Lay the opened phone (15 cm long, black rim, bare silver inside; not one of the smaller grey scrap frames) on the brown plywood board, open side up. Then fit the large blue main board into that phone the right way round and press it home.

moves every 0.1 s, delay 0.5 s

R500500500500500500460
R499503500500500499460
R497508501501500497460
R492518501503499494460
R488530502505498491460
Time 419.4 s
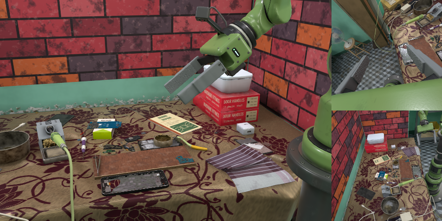C521 R503549398424560475480514597104

R483541503507498487460
R480550504508498484463
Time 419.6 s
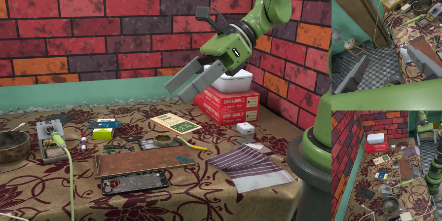C521 R503549398424560475480514597099

R478554504509497482500
R478555504510497482500
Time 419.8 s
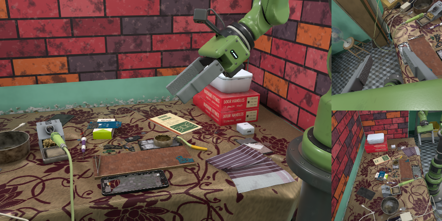C521 R502550398426562475480514597073

R478555504510497482500
R479555504509498482500
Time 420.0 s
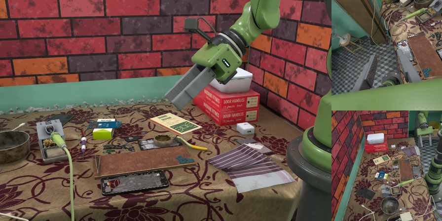C521 R500557399430567477479512597044

R480552504508498485500
R482546504506499489500
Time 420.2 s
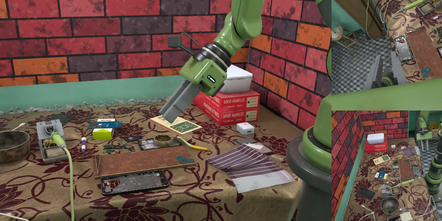C521 R495567400438576480479509597016

R486534503504499494500
R490523502
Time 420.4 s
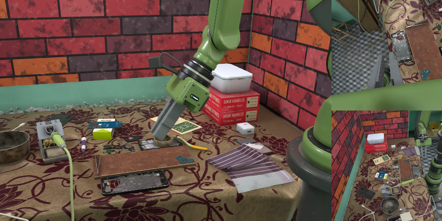C521 R491577400448584483477505597014

R495512501
hold
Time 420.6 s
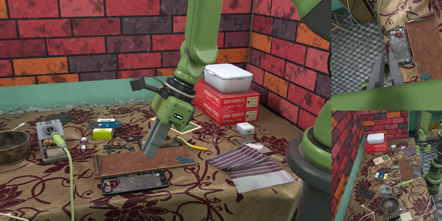C521 R487588401459590488476502597014

R499500500
hold
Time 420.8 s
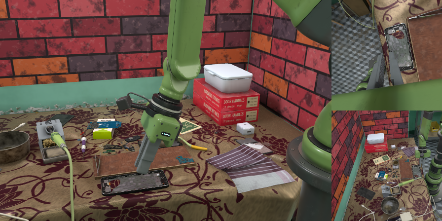C521 R484596401465593490475501597014

hold
R500500500
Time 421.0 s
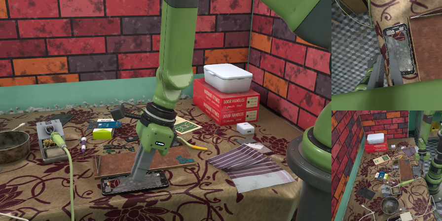C521 R482600402466594491475500597014

hold
hold
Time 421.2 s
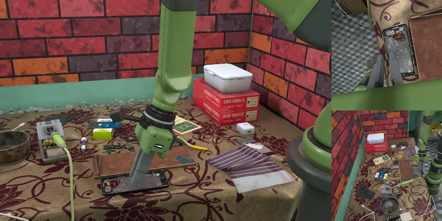C521 R482601402466594491475500597014

R499504500
R498509500
R497515499
R497517499
R498514500
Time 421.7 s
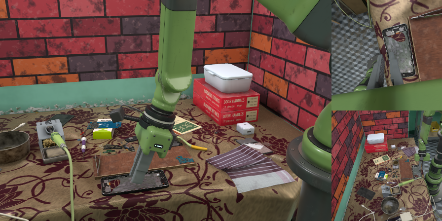C521 R482601402466593491475500597014

R499509500
R500504500
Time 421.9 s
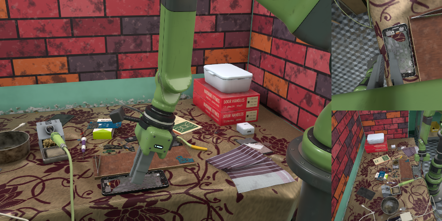C521 R481602402466593491475500597014

R500502500
hold
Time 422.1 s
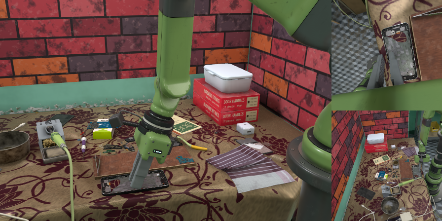C521 R481605401466593491475500597014

R500502500499500500486
hold
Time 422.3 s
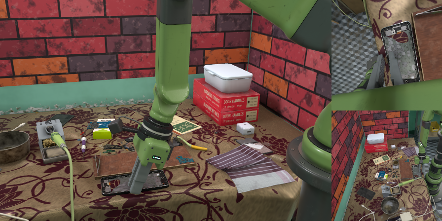C521 R481607401466594491475500597014

hold
hold
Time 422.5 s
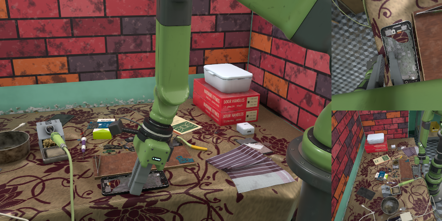C521 R481608401465593492475500597014

R500500500
hold
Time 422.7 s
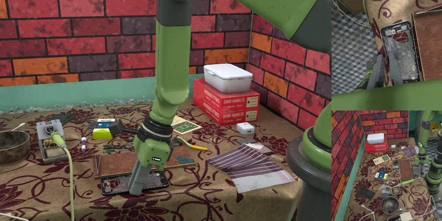C521 R481608401465593492475500597014

hold
hold
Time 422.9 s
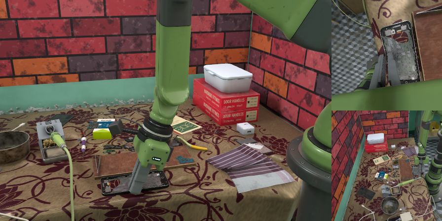C521 R481608402466593491475500597003

R500497500
R500494500
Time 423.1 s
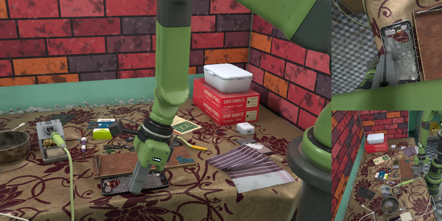C521 R481608401466593491475500597002

R500488500
R500484500
R500485500
R500489500
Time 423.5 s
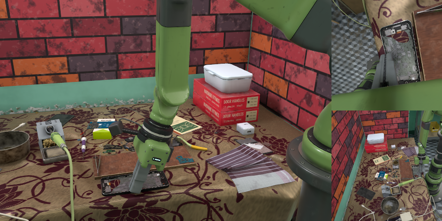C521 R481608401466593491475500597002

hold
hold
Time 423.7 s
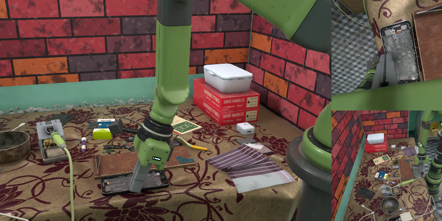C521 R481607401466593491475500597002

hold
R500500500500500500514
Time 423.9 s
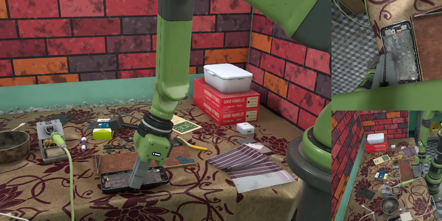C521 R481604401465593491475500597002

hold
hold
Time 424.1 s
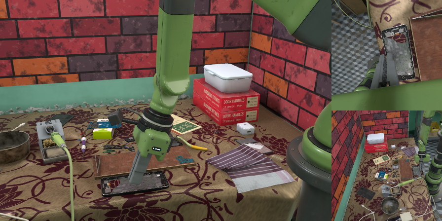C521 R481602401466593491475500597004

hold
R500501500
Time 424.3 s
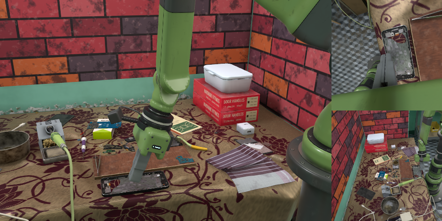C521 R481602401466593491475500597000

R500504499
R500508498500501500500
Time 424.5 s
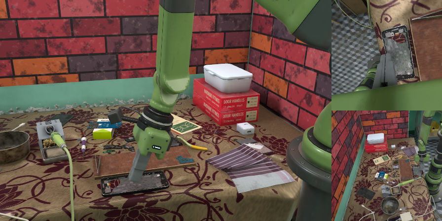C521 R481602401466593491475500597000

R500513498
R500515499
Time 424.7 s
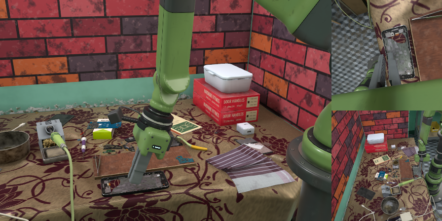C521 R481602401466593491475500597014

R500513499
R500509499
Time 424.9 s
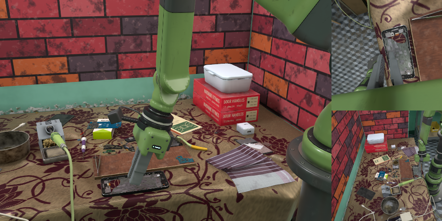C521 R481602401466593491475500597014

hold
R500502500
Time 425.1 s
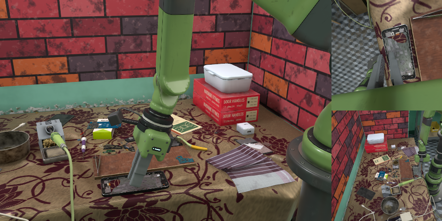C521 R481603401466593491475500597014

R500502500500500500486
hold
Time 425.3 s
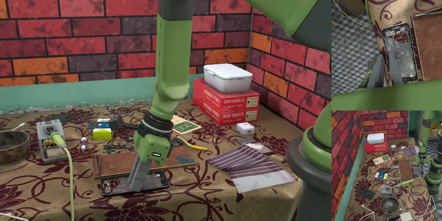C521 R481606401465593491476500597014

hold
hold
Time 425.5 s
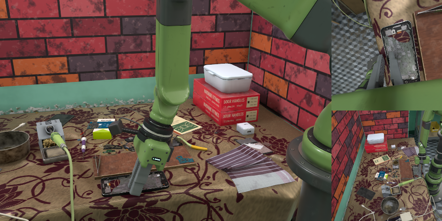C521 R481608401465593491476500597014

hold
hold
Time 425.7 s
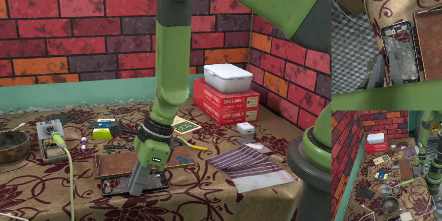C521 R481608401465593491476500597014

hold
hold
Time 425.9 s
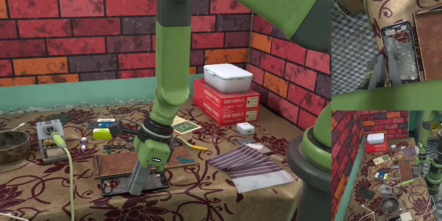C521 R481608401465593491476500597005

R500497500
R500494500
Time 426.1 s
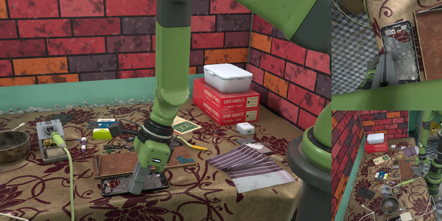C521 R481608401465593491476500597002

R500488500
R500485500
R500485500
R500489500
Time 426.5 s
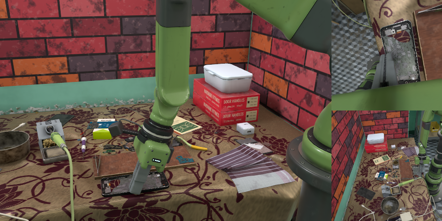C521 R481608401465593491476500597002

hold
R500498500
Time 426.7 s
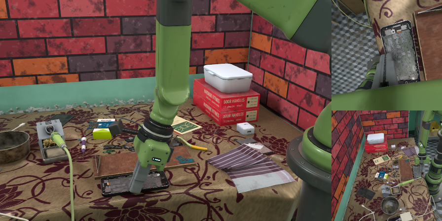C521 R481607401465593491476500597002

hold
hold
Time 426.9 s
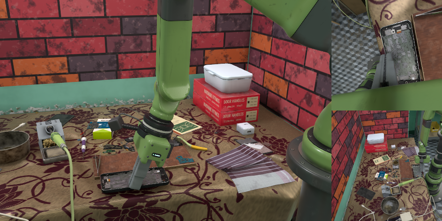C521 R481605401465593491476500597002

R500500505
R501500510
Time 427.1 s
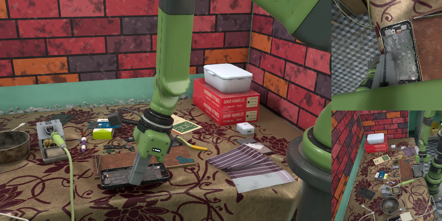C521 R481602401465593491476500597002

R502500519
R503499527500499500500
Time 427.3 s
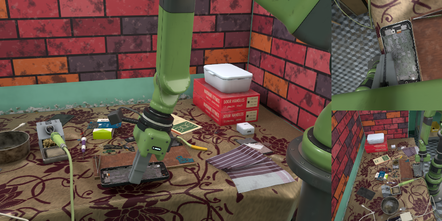C521 R481602401465593491476500597002

R504499536
R504499541
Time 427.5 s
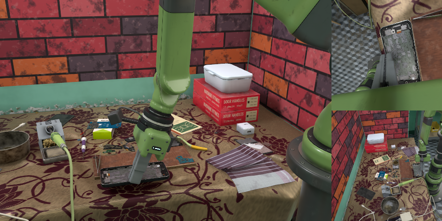C521 R481602401465593491476500597002

R505501540501499500500
R505503535
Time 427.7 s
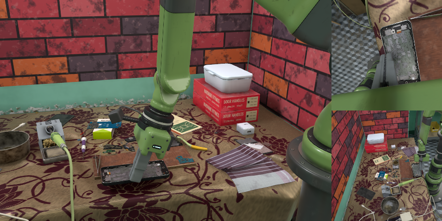C521 R481602403465593491476500597002

R503507525
R501510515
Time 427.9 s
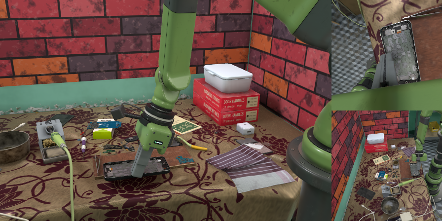C521 R481602408465593491475501597002

R500510506
R500508503500500500510
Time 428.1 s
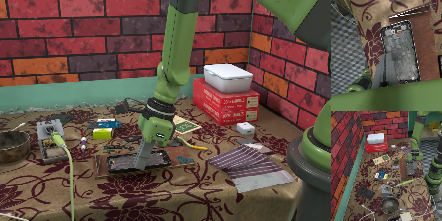C521 R482602417465593491475501597002

R500504500500500500507
hold
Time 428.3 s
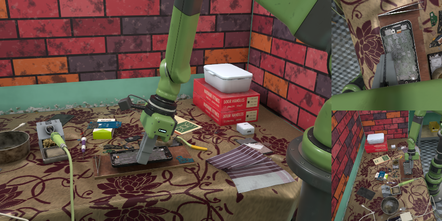C521 R483602423465593491474500597002

R500500500
hold
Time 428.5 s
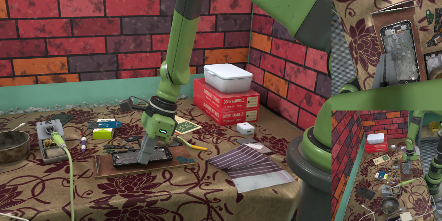C521 R483605425465593491474500597002

hold
R500496500
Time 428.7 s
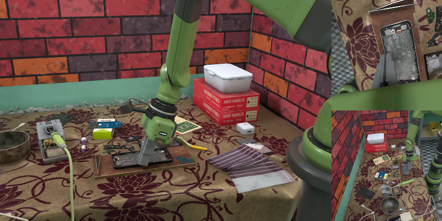C521 R483606426466593491474500597002

R500490501
R497482508
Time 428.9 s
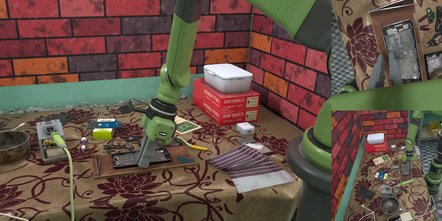C521 R483606426465593491474500597013

R494477517
R488477532
R485480543500502500540
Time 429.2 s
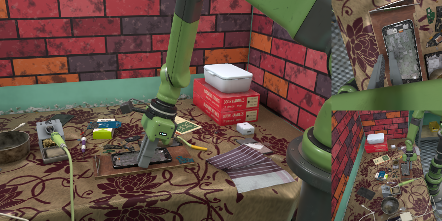C521 R483606426465593491474500597013

R482486551500504501540
R481492554499506502540
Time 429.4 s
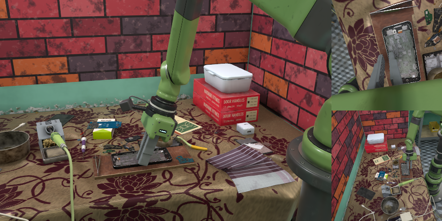C521 R483603426465593491474500597013

R480497555499507503540
R479500555500508503530
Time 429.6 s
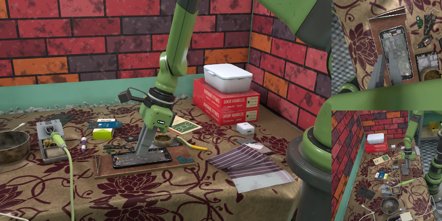C521 R482599430465593491474500597013

R479500555501509503500
R479501555501509503500
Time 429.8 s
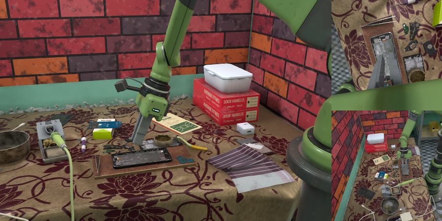C521 R478595439465593491475500597015

R482501551500508503500
R484501543500506502500
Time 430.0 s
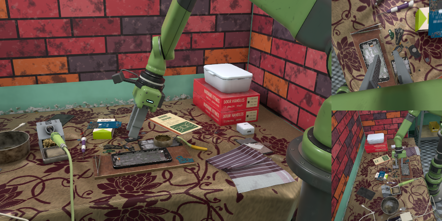C521 R475594449464593492479501598040

R488500530501505502500
R492500520
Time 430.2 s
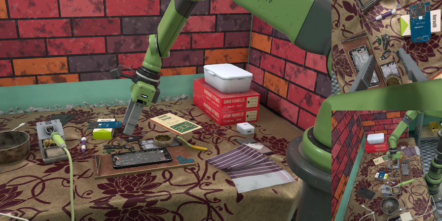C521 R471594459462592493485501599063

R496499510501502501500
hold
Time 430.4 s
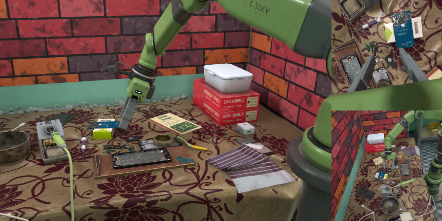C521 R467594470460591496491500600063

R499499501
hold
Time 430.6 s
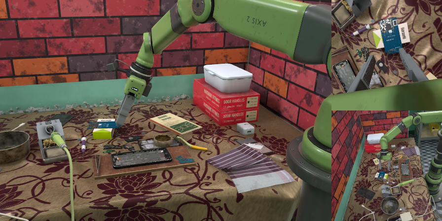C521 R464595477459591497494501600063

hold
hold
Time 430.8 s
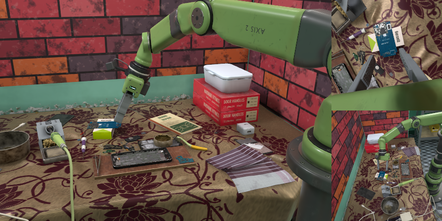C521 R463595480458591498496500600063

hold
R497504500
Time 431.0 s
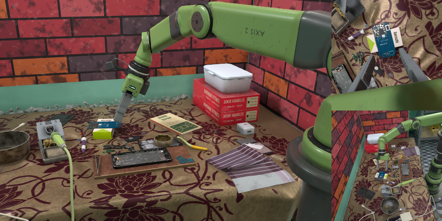C521 R463594481458591499497500600063

R495508500
R492513499
R492513499
R494513499
R497509500
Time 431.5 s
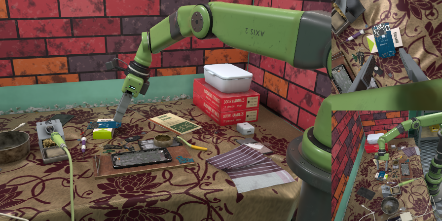C521 R463594481458591499497500600063

R499505500
hold
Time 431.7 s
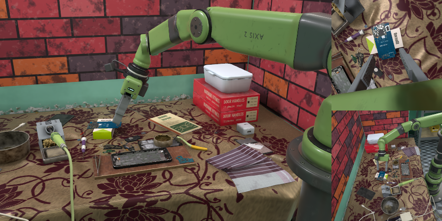C521 R461596481458591499497500600063

hold
R500500500500500500460
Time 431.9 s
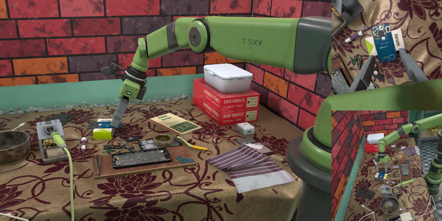C521 R460599480458591499497500600063

R500500500500500500460
R500500500500500500460
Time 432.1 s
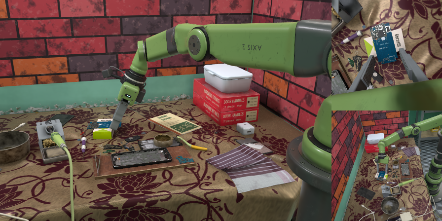C521 R459601480458591499497500600063

hold
R500500500500500500460
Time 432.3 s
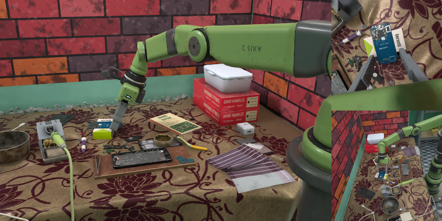C521 R459601480458591499497500600063

R500500500500500500490
R500500500500500500490
R500500500500500500490
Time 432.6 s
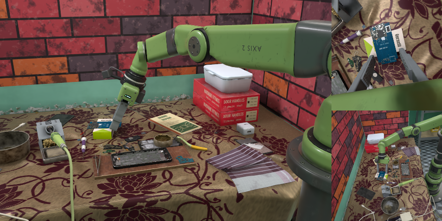C521 R459601480458591499497500600062

hold
hold
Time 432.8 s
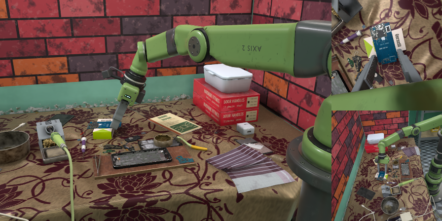C521 R459601480458591499497500600052

hold
hold
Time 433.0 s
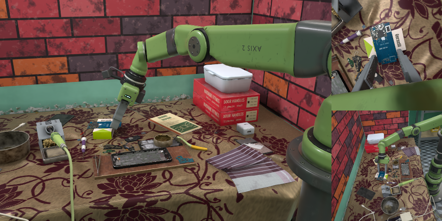C521 R459601480458591499497500600051

R501497500
R502494498
R503489496
R504486494
R504486495
R504490496
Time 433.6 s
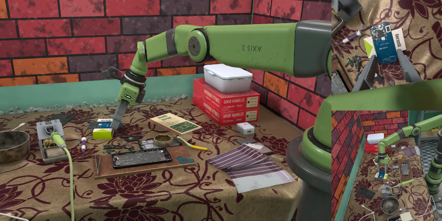C521 R459601480458591499497500600051

hold
hold
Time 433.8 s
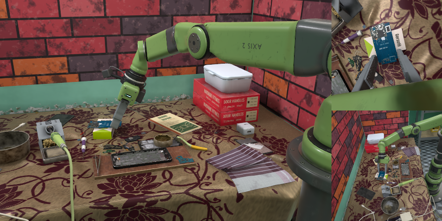C521 R460600480458591499497500600051

hold
R502500496500499500500
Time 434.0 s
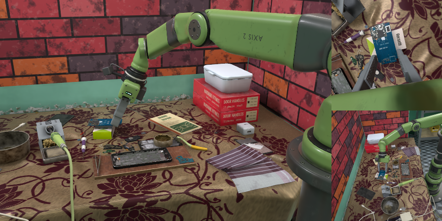C521 R460597479458591499497500600051

R505499491500498500500
R511499482500496499500
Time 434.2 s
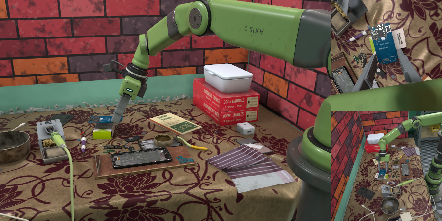C521 R461595478458591499497500600051

R518499474500495498500
R525499464500493497500
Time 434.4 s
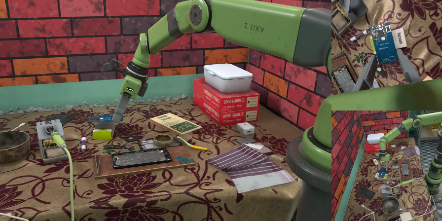C521 R461595478458591499497500600051

R529498457500492497500
R531499452500491496500
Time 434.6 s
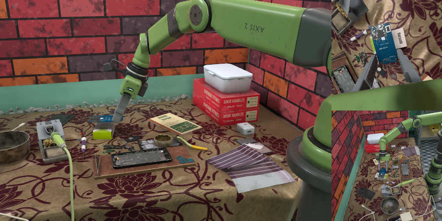C521 R462595478458591498496500600051

R532500451500491496500
R532502451500491496500
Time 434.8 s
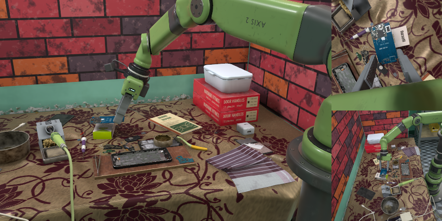C521 R463595475458591498494500600051

R531504453500492497500
R527509459
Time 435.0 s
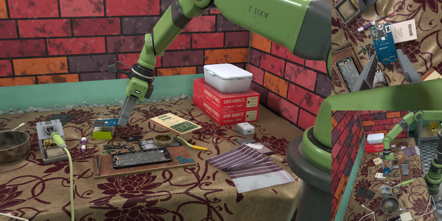C521 R468594469460591497490499600051

R522512467499497498500
R515511477
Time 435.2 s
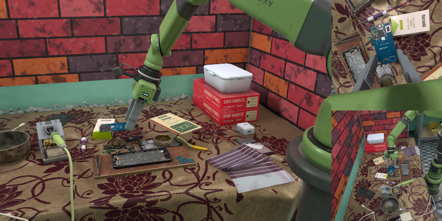C521 R473594460462592495485499599051

R509507486
R504504493
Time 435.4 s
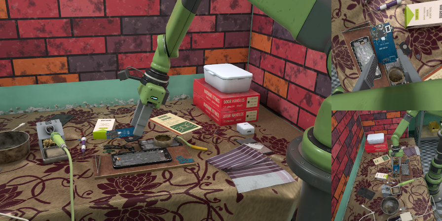C521 R480594451464593493479499598051

hold
hold
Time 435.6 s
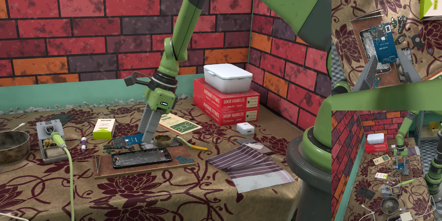C521 R485595443466594492475499597051

hold
hold
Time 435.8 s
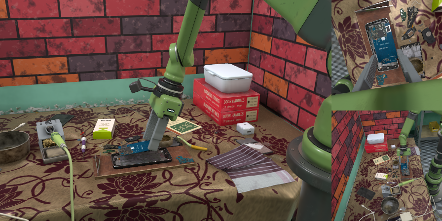C521 R488598438467594491474500597051

hold
hold
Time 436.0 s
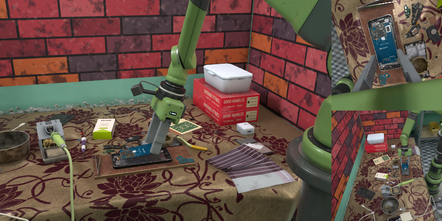C521 R489599437467594491474500597051

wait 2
R500504501
R499509502
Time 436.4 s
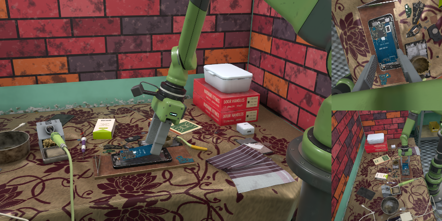C521 R490599436467594491474500597051

R499511502
R499509501500500500510
R500504501501500500507
hold
R500500500
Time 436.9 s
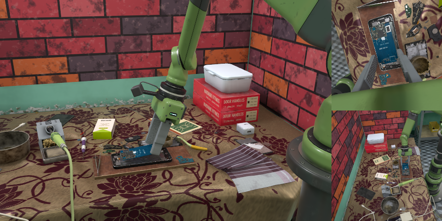C521 R489599436467594491474500597051

hold
hold
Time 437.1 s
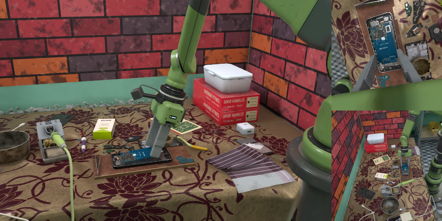C521 R489601437467594491474500597051

hold
hold
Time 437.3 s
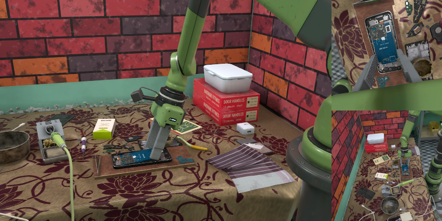C521 R489602437467594491474500597052

R496500499500500499460
R492500498500500499460
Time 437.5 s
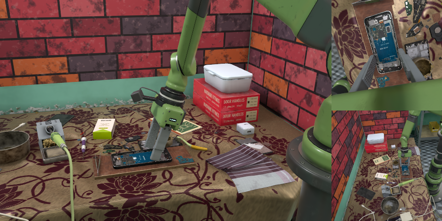C521 R489602437467594492474499597058

R486500497500500499460
R483500496500500499462
R481499495500500499500
R482500496500500498500
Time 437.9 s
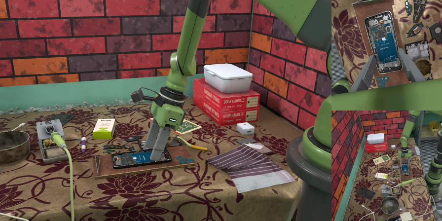C521 R489602437467594492474500597058

R486504497
R492509498
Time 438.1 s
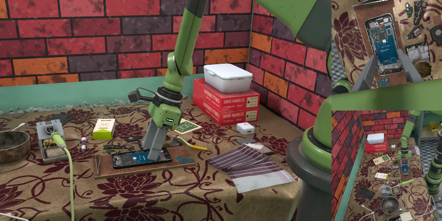C521 R487602437468594492474500597048

R497511499
R499510500
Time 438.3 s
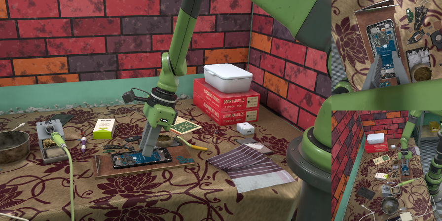C521 R484602436469595492474500597020

R499508501
R500508500
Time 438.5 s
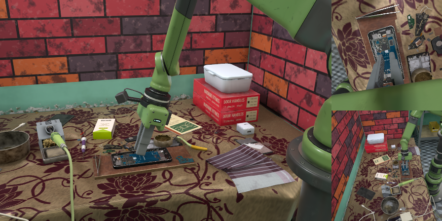C521 R480602435470595492474500597016

R500510500
R500511500
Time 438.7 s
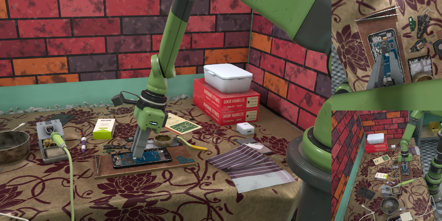C521 R479604434470595492474500597016

R500511500500499500500
R500511500
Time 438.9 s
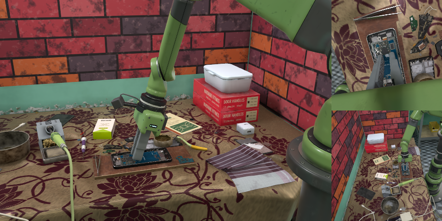C521 R479606434470595492474500597015

hold
hold
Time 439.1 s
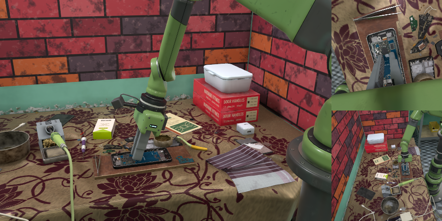C521 R479606434470595492474500597015

R500507500
R500502500
R500491500
R501479500500500500540
R501466500500500501540
R503462500500500502540
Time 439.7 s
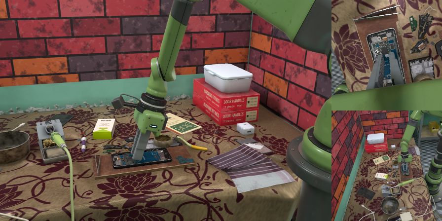C521 R479606435470595492474500597015

R504461500500500502540
R504466501499500502540
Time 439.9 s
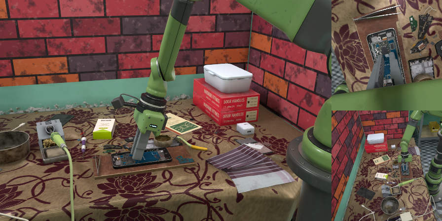C521 R479605435470595491474500596015

R503474501499500501540
R502484500499500501532
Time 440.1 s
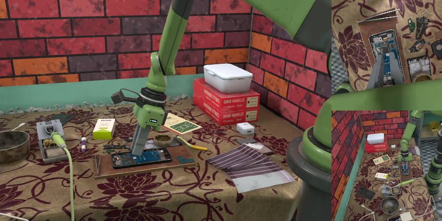C521 R479601435470595492474500596016

R501492499
hold
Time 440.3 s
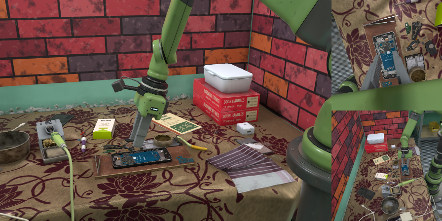C521 R480593435468595492474500596037

hold
hold
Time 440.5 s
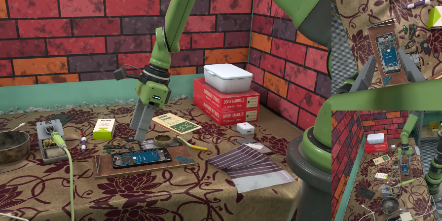C521 R480587435467594491474500596065

hold
hold
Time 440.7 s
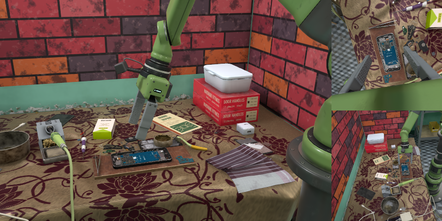C521 R481584435467594491474500596090

hold
hold
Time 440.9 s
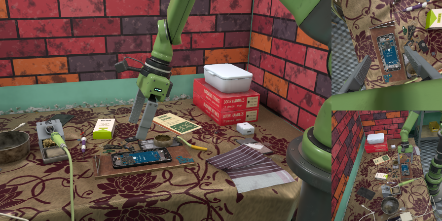C521 R481584435467594491474500596090

hold
hold
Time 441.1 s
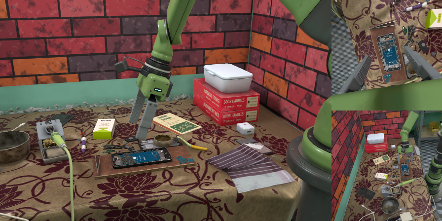C521 R481584435467594491474500596090

hold
hold
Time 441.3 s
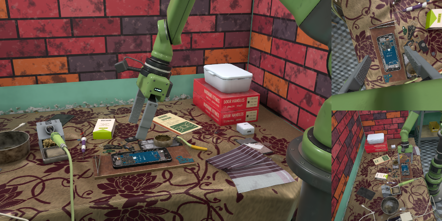C521 R481584435467594491474500596090

hold
hold
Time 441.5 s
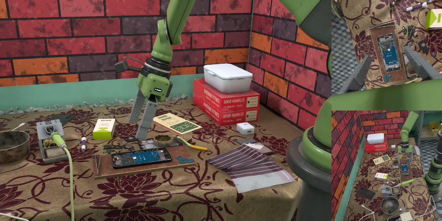C521 R481584435467594491474500596090

done
